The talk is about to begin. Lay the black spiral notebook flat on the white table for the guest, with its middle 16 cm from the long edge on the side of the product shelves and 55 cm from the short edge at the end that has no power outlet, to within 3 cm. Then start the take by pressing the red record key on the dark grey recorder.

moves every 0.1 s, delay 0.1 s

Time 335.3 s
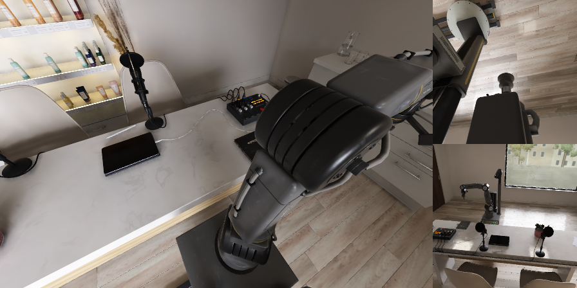C549 R601587327500600500588500548040e525534283 E471549

hold
E510499
E535496
E568492
E597488
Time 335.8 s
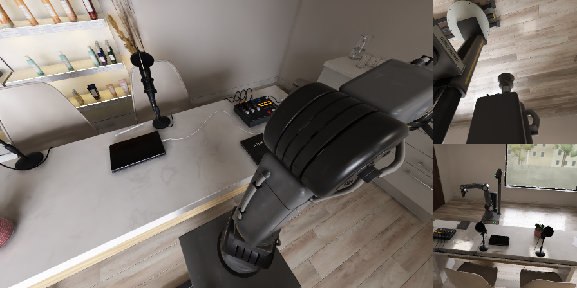C548 R608587318500600500591500540040e530534281 E476549

E613486
E612486
E592488
E559492
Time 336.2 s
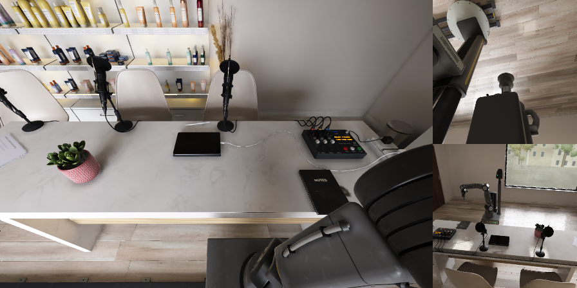C545 R636589258500600500600500494040e549535260 E503545

hold
hold
hold
hold
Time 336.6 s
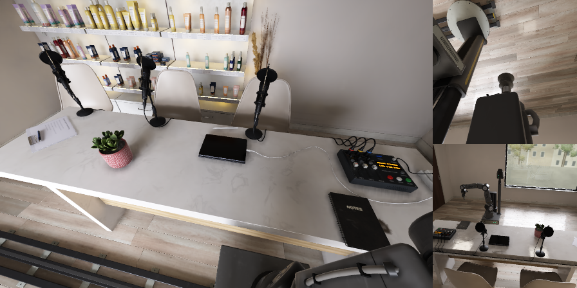C544 R638589237500600500598500480040e552536252 E511544

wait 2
R500504508
R499509518
R499515529
R499519536
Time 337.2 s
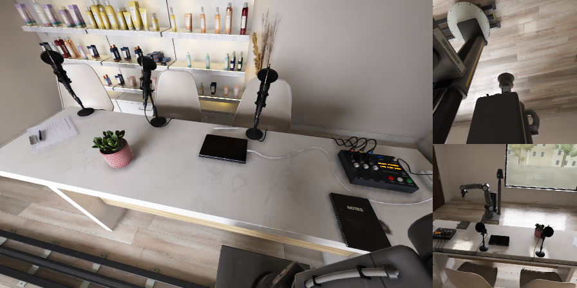C544 R638591240500600500598500480040e552536252 E512544

R499522540
R498524542
R498526543
R498527542
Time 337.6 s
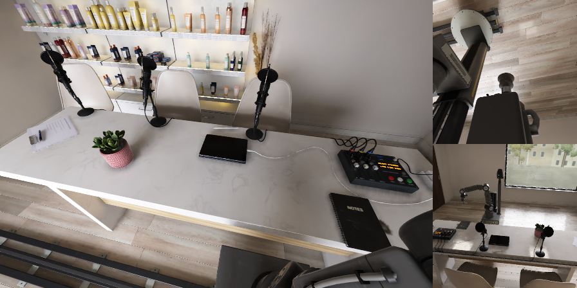C544 R638601258500600500598500480040e552536254 E512544

R499527541
R499528540
R498530539
R498531538
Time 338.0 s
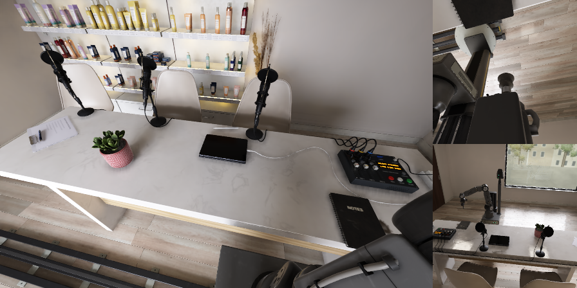C544 R637613276500600500598500480040e556537260 E512544

R499532538
R499534536
R499536534
R499537531
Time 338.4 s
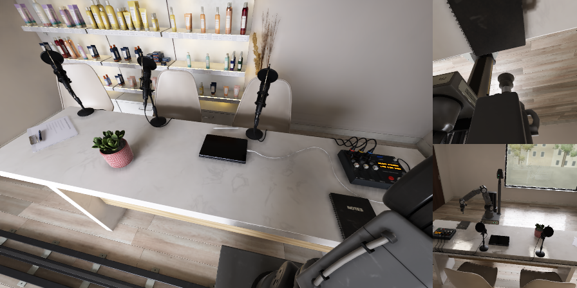C544 R637628293500600500598500480040e562540269 E512544

R499538528
R499538525
R499534519
R500529514
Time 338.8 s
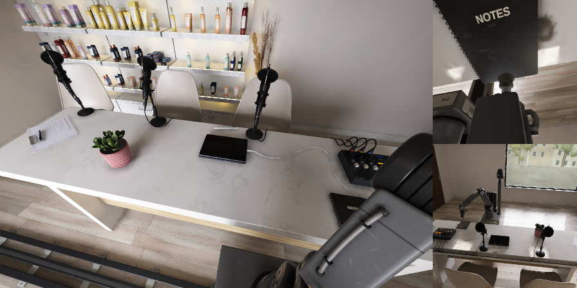C544 R636645306500600500598500480040e569545280 E512544

R500521509
R500515506
R499508503
hold
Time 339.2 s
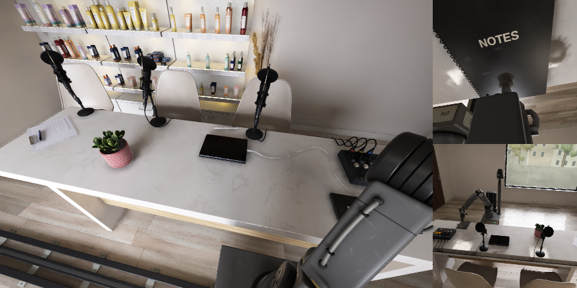C544 R636655311500600500598500480040e574550286 E512544

R500499499
hold
hold
R500500500
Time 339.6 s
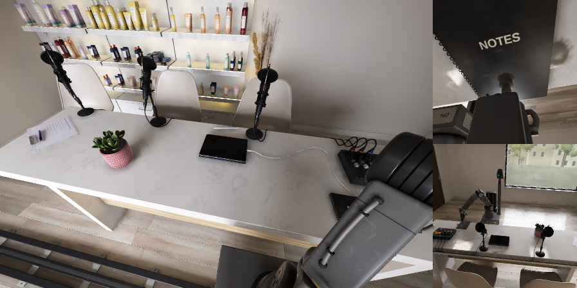C544 R636655311500600500598500480040e574550286 E512544

R500501500500500500460
R500503500
R500505500
R500506500
R500506500
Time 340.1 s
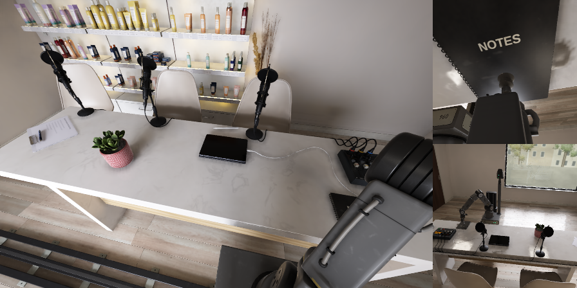C544 R636657311500600500598500480000e574550286 E512544

R500505500
R500505500
R500506500
R500506500
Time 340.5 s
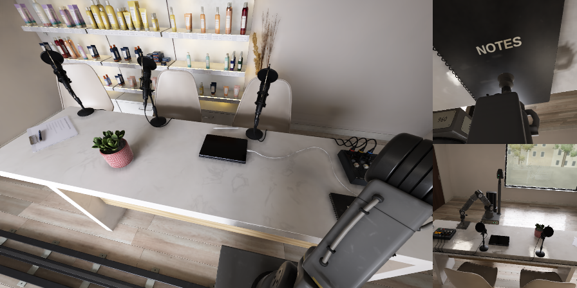C544 R636659311500600500598500480000e576551287 E512544

R500505500
R500505500
R500505501
R500500500
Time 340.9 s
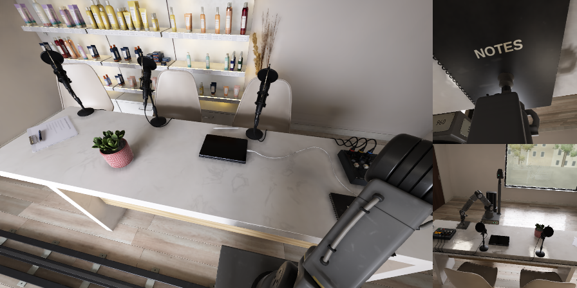C544 R636661311500600500598500480000e577552288 E512544

hold
hold
hold
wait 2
R499491501
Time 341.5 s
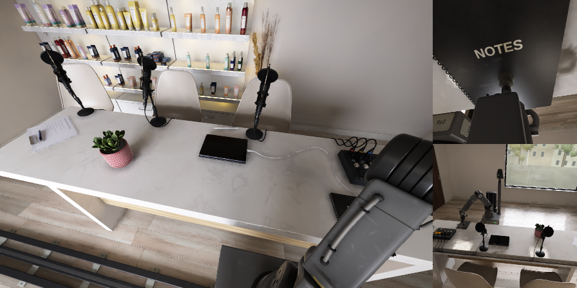C544 R636661311500600500598500480000e577552288 E512544

R498481502
R494470505
R489461508
R483458513
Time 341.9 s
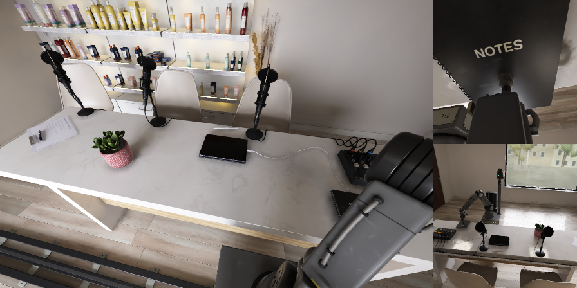C544 R635654312500600500598500480000e572549286 E512544

R478460518
R473464522
R470467524
R468470525
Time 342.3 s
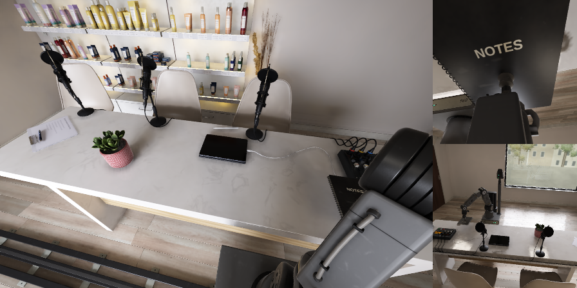C544 R625636319500600500598500480000e562542279 E512544

R467473526
R466476527
R465477528
R464479528
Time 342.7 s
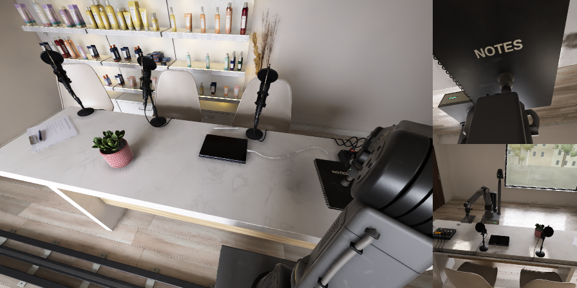C544 R611624331500600500598500479000e554539275 E512544

R464481528
R464482529
R464483529
R463484529
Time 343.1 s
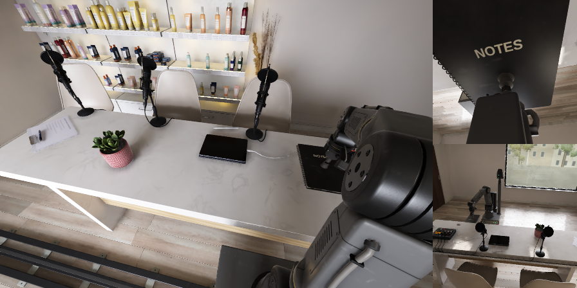C544 R594616344500600500598500479000e550538274 E512544

R463485530
R463486529
R465487528
R470488524
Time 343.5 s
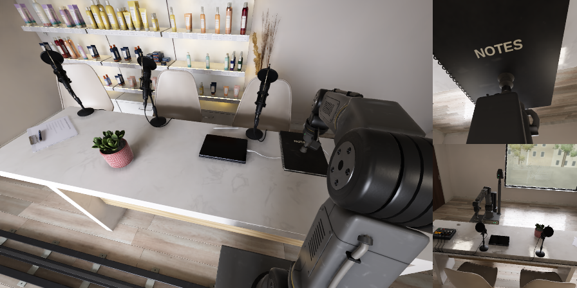C544 R578609357500600500598500479000e547539278 E512544

R475491520
R481494514
R487496509
R494497505
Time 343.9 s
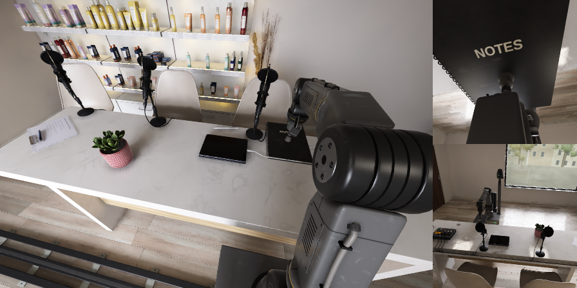C544 R566605366500600500598500479000e545541283 E512544

hold
hold
hold
hold
B500502500
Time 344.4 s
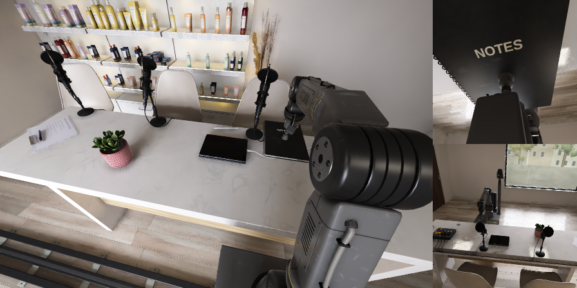C544 R565605368500600500598500480000e545541284 E512544

B500507500
R499499500 B500512500
B500517500
B500522500
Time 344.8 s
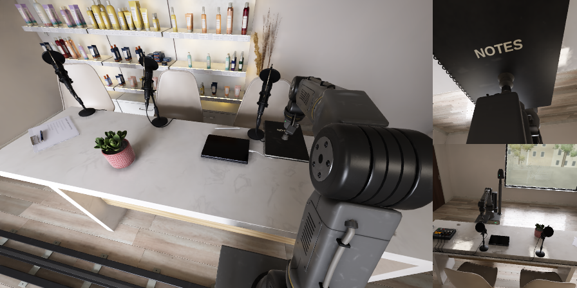C544 R565605368500600500598500480000e545541283 E512544

B500527500
B500531500
B500535500
B500539500
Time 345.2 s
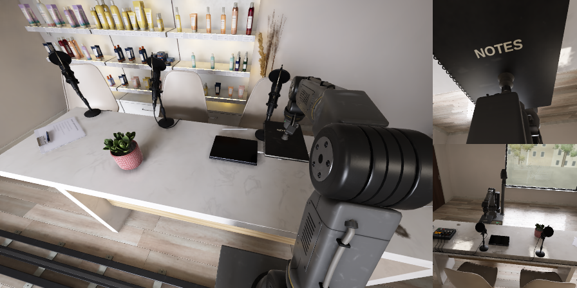C544 R565605368500600500598500480000e546541283 E512544

B500543500
B500548500
B501551500
B501554500
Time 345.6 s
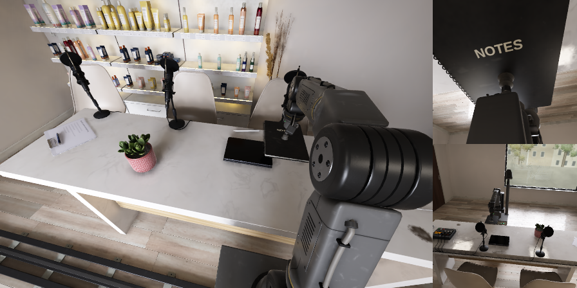C544 R565605368500600500598500480000e547541283 E512544

B500557500
B500561500
B500563500
B500565500
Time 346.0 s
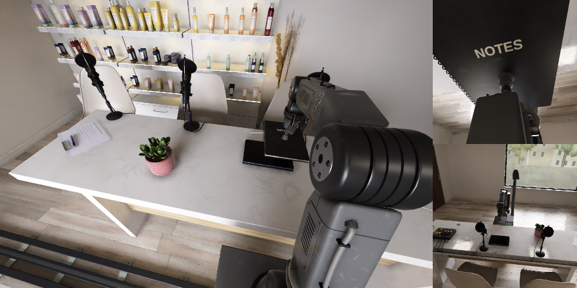C544 R565605368500600500598500480000e548541283 E512544

B500567500
B500569500
B500571500
B500571500
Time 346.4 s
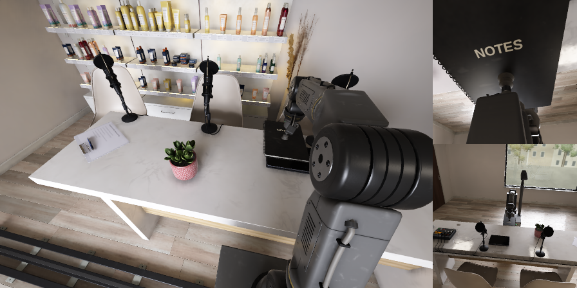C544 R565605367500600500598500480000e548541283 E512544

B501572500
B501573500
B500573500
B500572500
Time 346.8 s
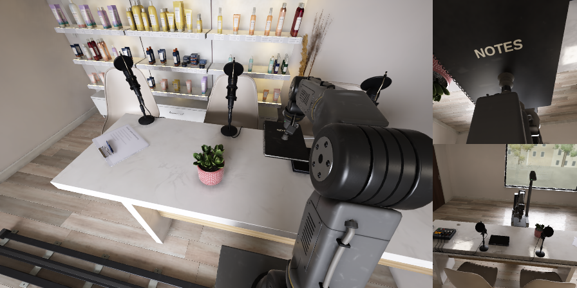C544 R565605367500600500598500480000e549541283 E512544

B500572500
B500571500
B500569500
B500568500
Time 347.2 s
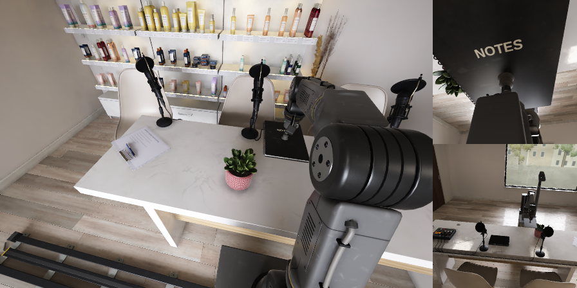C544 R565605368500600500598500480000e549541283 E512544

B500567500
B500564500
B501561500
B501559500
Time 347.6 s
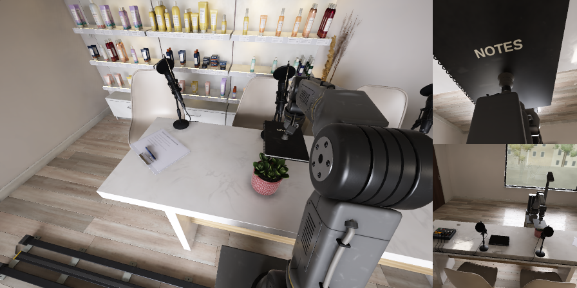C544 R565605368500600500598500480000e548541283 E512544

B499556500
B500553500
B501549500
B500545500
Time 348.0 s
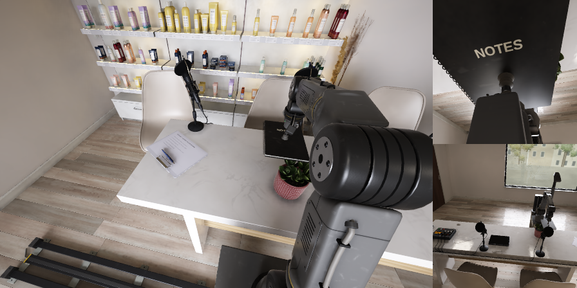C544 R565605368500600500598500480000e547541283 E512544

B500541500
B500537500
B500533500
B500529500
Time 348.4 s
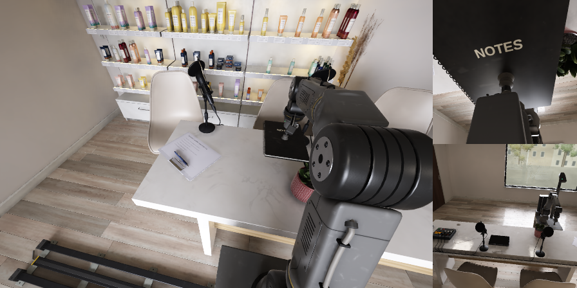C544 R565605367500600500598500480000e546541283 E512544

B500524500
B500519500
B500514500
B500510500
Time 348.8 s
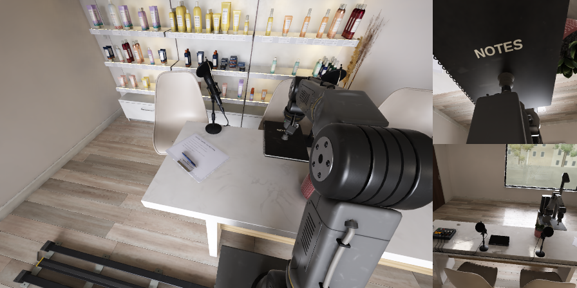C544 R565605368500600500598500480000e545541283 E512544

B500505500
hold
hold
hold
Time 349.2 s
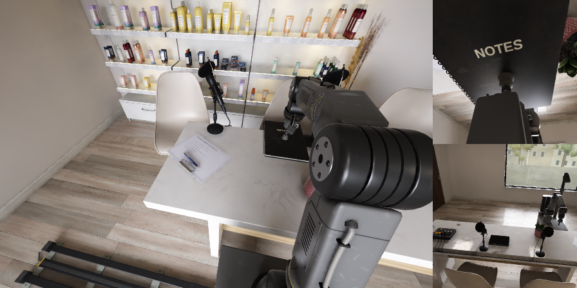C544 R565605368500600500598500480000e544541284 E512544

hold
R502501510
R505504521
R508510533
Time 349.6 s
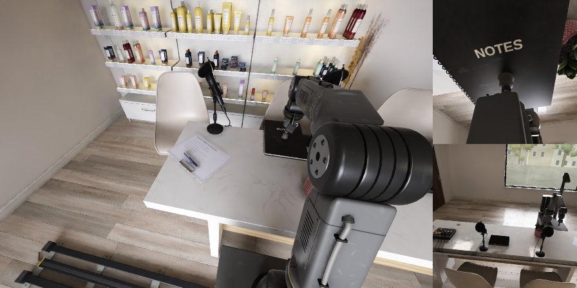C544 R566605371500600500598500480000e545542286 E512544

R510515540
R511522543
R511528543
R510533540
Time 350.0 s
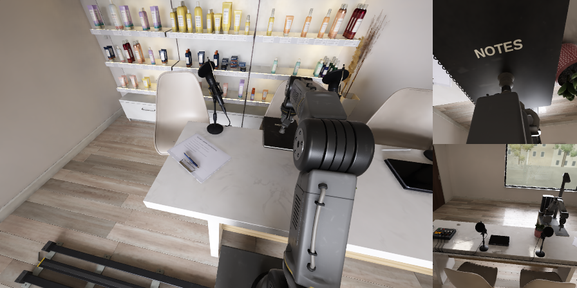C544 R570614388500600499598500479000e548552302 E512544

R508537536
R507541531
R507544527
R506545523
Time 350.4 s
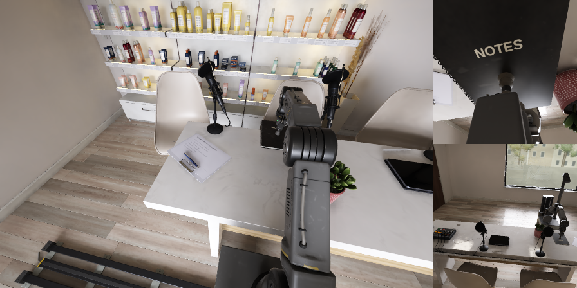C544 R574631403500600500598500479000e552569318 E512544

R504544518
R503541512
R502536508
R501529505
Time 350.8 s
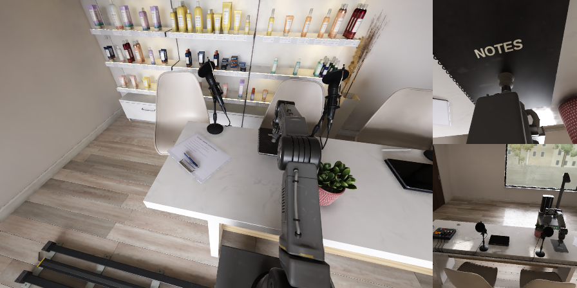C544 R576650410500600500598500480000e554584327 E512544

R500523503
R500517501
R500511500
R500506499
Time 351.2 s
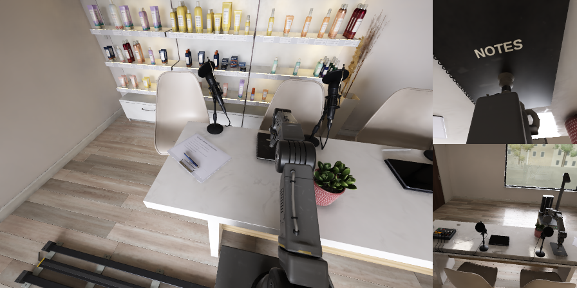C544 R576660412500600500598500480000e555590329 E512544

R500503499500500500530
R500502500
hold
hold
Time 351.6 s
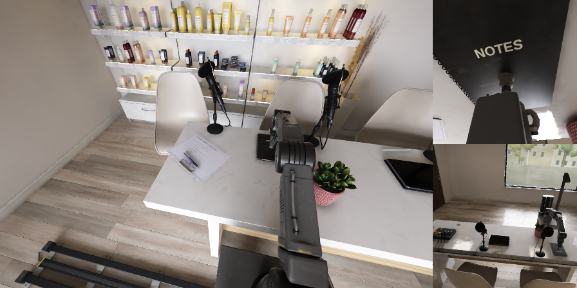C544 R576661412500600500598500480040e555591330 E512544

hold
hold
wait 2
R500492499
R500482499
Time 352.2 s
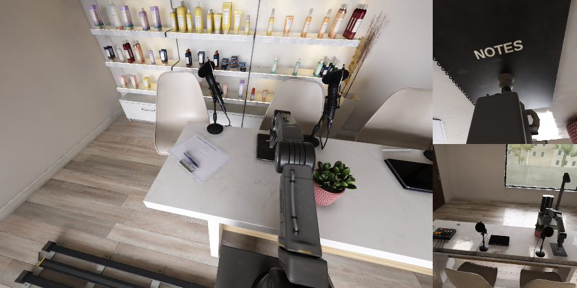C544 R576662412500600500598500480040e555591330 E512544

R499469497
R499460494
R498455490
R497454486
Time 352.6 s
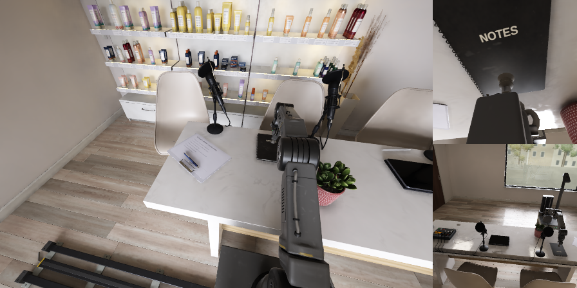C544 R576649410500600500598500480040e554584327 E512544

R496454481
R495456477
R494459473
R494462470
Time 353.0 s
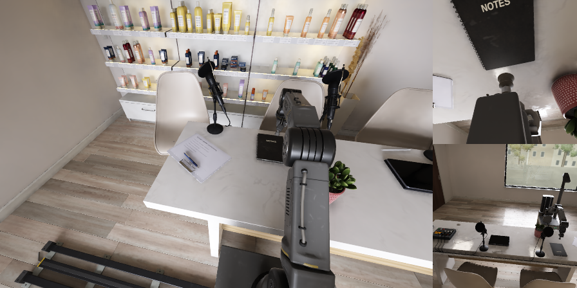C544 R574629402500600500598500480040e552569318 E512544

R493466466
R492472464
R493480466
R494487471
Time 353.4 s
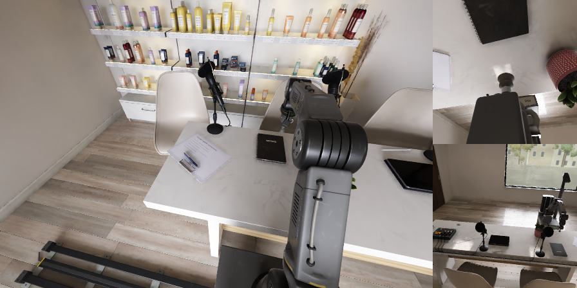C544 R571614387500600501598500480040e549553303 E512544

R495493479
R496496485
R498499492
hold
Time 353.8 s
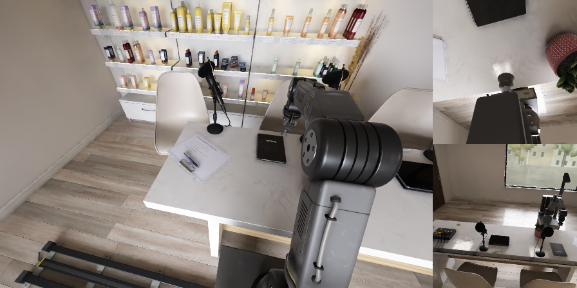C544 R568610377500600500598500480040e547546293 E512544

R500500501
hold
hold
B500498499
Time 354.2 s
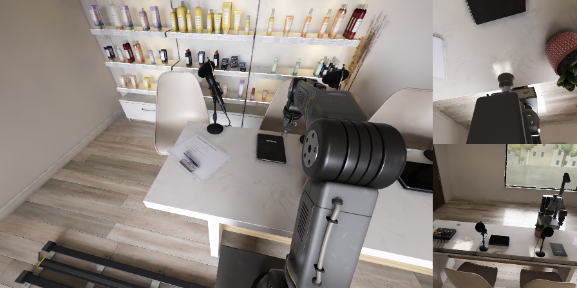C544 R568610377500600500598500480040e547546293 E512544

B500494498
B500489496
B500485495
B500481494
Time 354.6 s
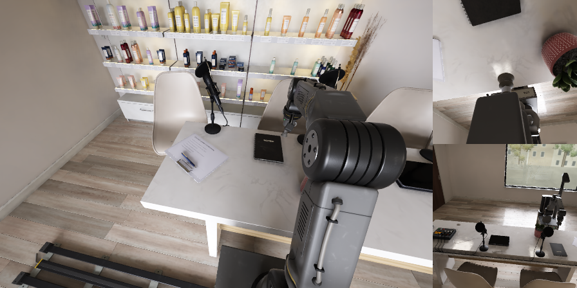C544 R568610377500600500598500480040e546546293 E512544

B500477492
B501473490
B501469489
B500465488
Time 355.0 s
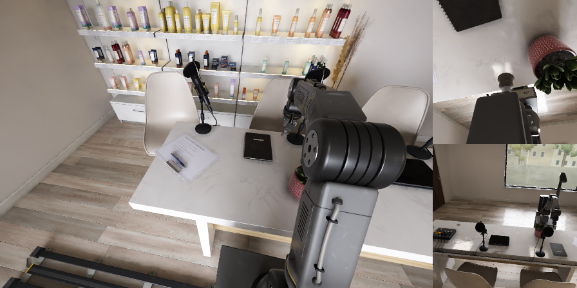C544 R568610377500600500598500480040e545546293 E512544

B501461487
B503458485
B503454484
B503450483
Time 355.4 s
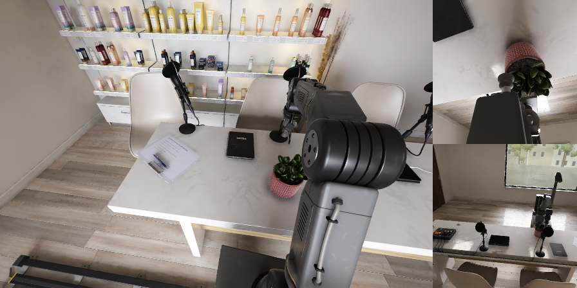C544 R568610376500600500598500480040e544546293 E512544

B504447482
B505445481
B507443480
B508440479
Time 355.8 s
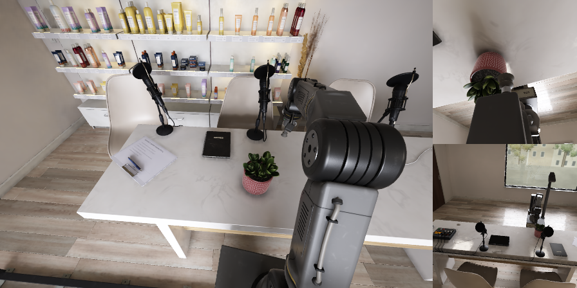C544 R568610377500600500598500480040e543546293 E512544

B509437478
B510435478
B511433477
B513432477
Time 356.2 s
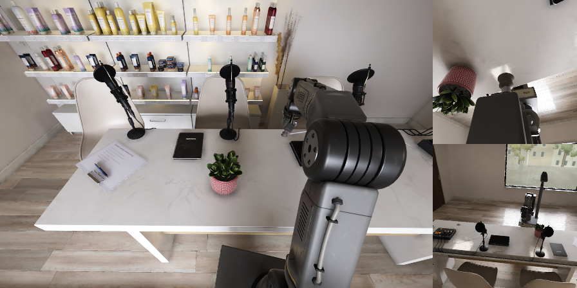C544 R568610377500600500598500480040e543546293 E512544

B515431476
B517430476
B518430476
B519429475
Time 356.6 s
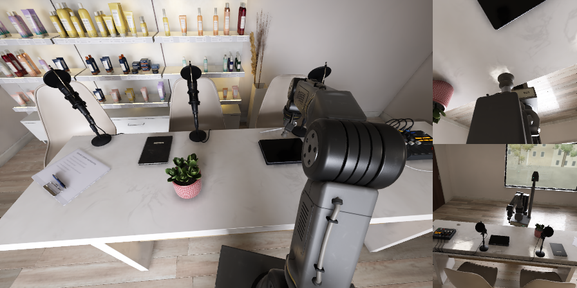C544 R568610377500600500598500480040e542546293 E512544

B521429475
B522431476
B523431476
B524432476
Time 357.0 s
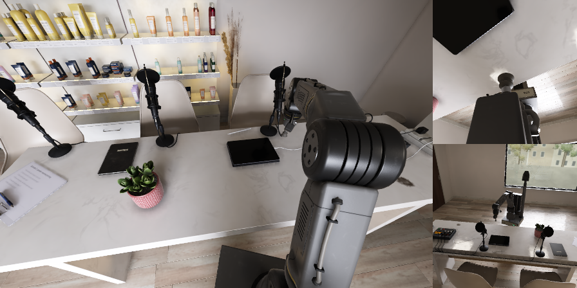C544 R568610377500600500598500480040e542546292 E512544

B525434476
B526436476
B527437477
B527439478
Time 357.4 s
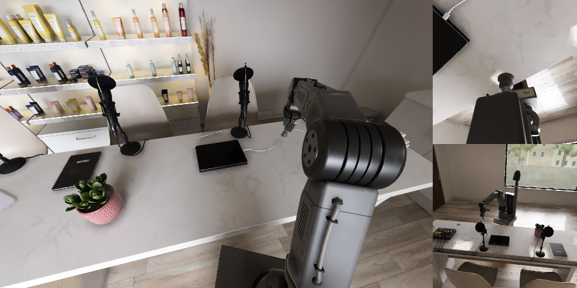C544 R568610377500600500598500480040e543546292 E512544

B527441478
B527445479
B527448480
B527450480
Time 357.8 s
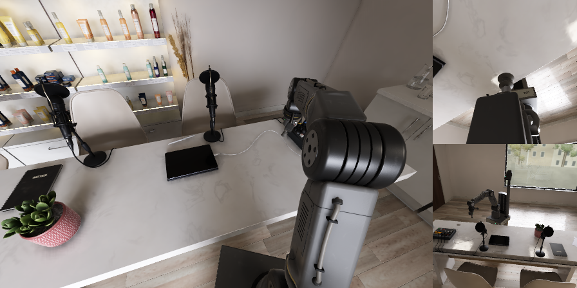C544 R568610377500600500598500480040e543546292 E512544

B526452481
B525456483
B524460484
B522463485
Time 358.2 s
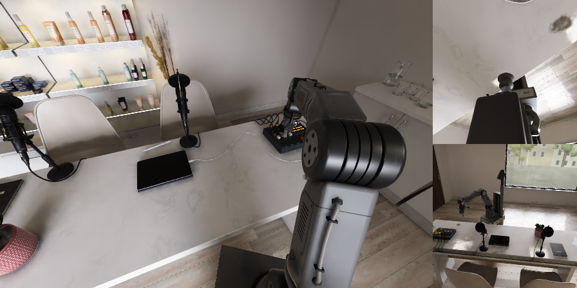C544 R568610377500600500598500480040e544546292 E512544

B521466486
B520469487
B518473489
B516477490
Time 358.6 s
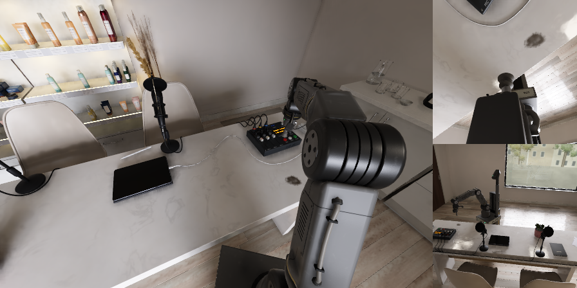C544 R568610377500600500598500480040e545546292 E512544

B514480491
B511483493
B509487495
B507491496
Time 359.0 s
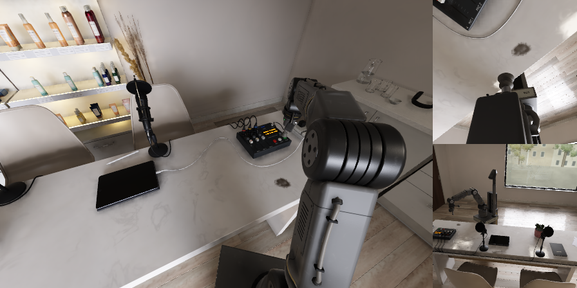C544 R568610377500600500598500480040e546546293 E512544

B504494497
B502497499
hold
hold
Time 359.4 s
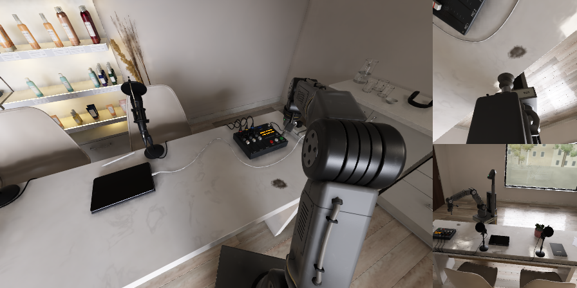C544 R568610377500600500598500480040e547546293 E512544

hold
hold
hold
R501501508
R503503518
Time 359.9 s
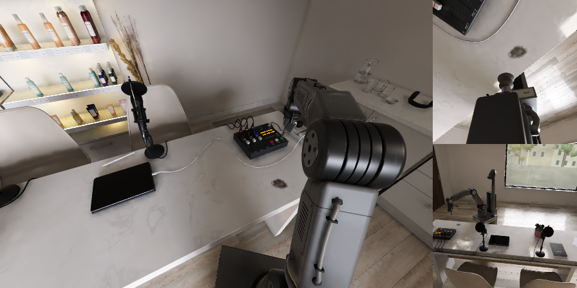C544 R568610377500600500598500480040e547546293 E512544

R505508528
R506511535
R507516539
R507522540
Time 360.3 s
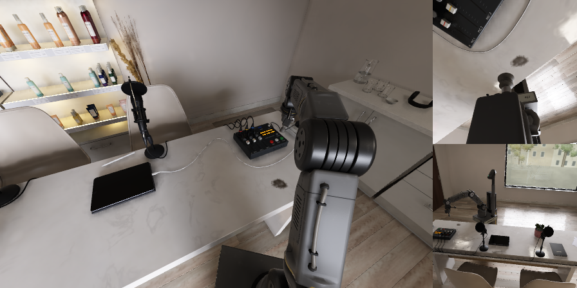C544 R570612388500600500598500480040e549554304 E512544

R507528537
R506532533
R505534527
R504535522
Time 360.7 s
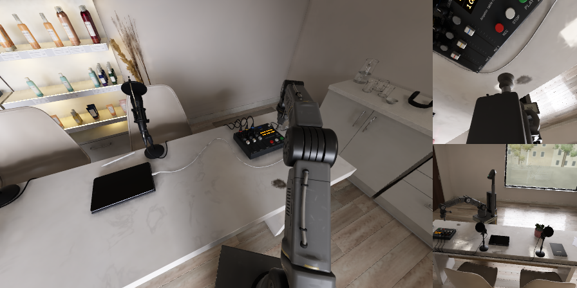C544 R573624405500600499598500480040e553571320 E512544

R502532515
R501528508
R501520503
R501514501
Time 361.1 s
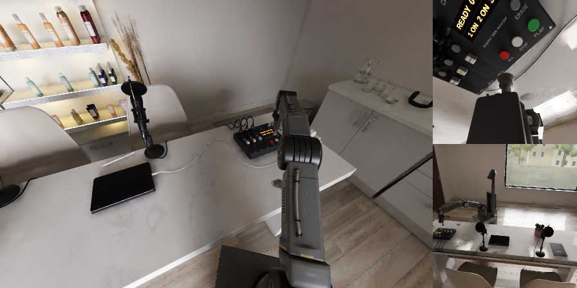C544 R574639412500600500598500480040e554584327 E512544

R500507501
hold
hold
R500500500
R500502500
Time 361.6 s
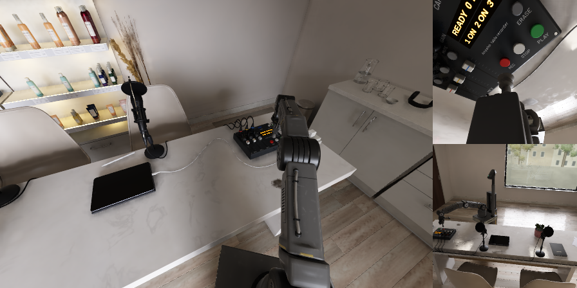C544 R575642412500600500598500480040e555585327 E512544

R500509500
R499516500
R499519500
R500519500
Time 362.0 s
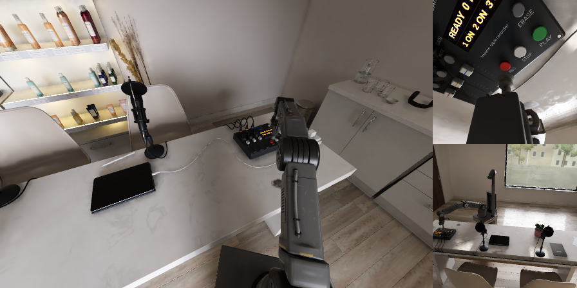C544 R574646412500600500598500480040e554586328 E512544

R500515500
R500511500
R500509500
R500508500
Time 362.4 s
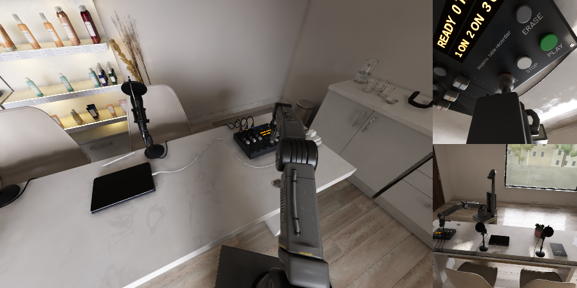C544 R574653412500600500598500480040e555588328 E512544

R500506500
hold
hold
hold
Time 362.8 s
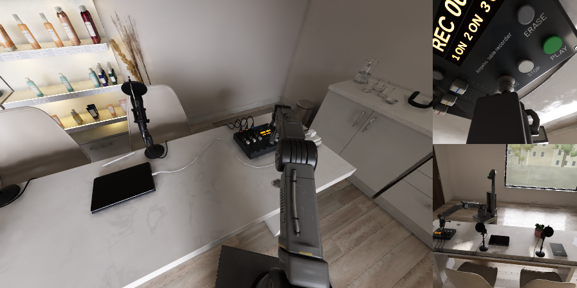C544 R574655412500600500598500480040e554588329 E512544

R501492500
R500481499
R500470495
R498461490
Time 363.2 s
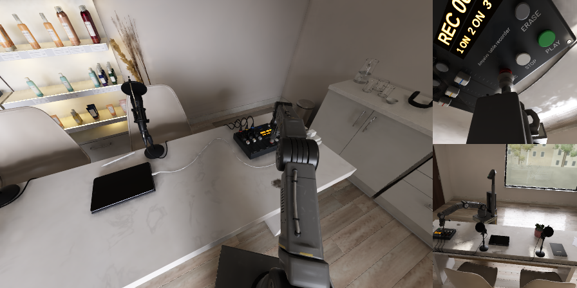C544 R574649411500600500598500480040e554586328 E512544

R497460485
R496463481
R496472479
R496480479
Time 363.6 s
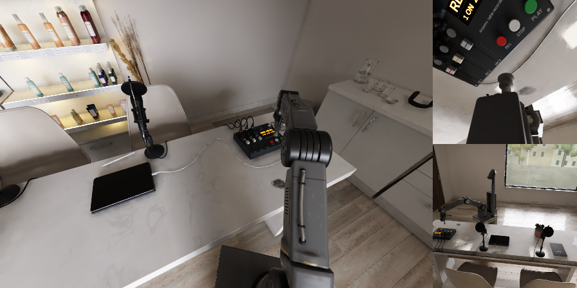C544 R573632404500600500598500480040e553573321 E512544

R496488483
R497494487
R498498493
hold
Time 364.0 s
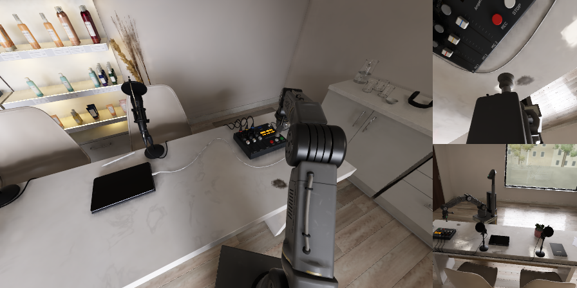C544 R571628397500600500598500480040e551563314 E512544

hold
hold
hold
hold
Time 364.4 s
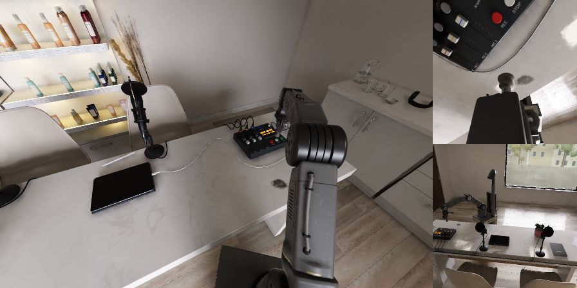C544 R571628397500600500598500480040e551563314 E512544

hold
hold
hold
hold
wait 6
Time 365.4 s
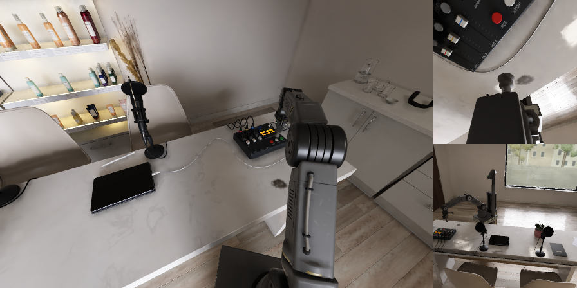C544 R571628397500600500598500480040e551563314 E512544

done
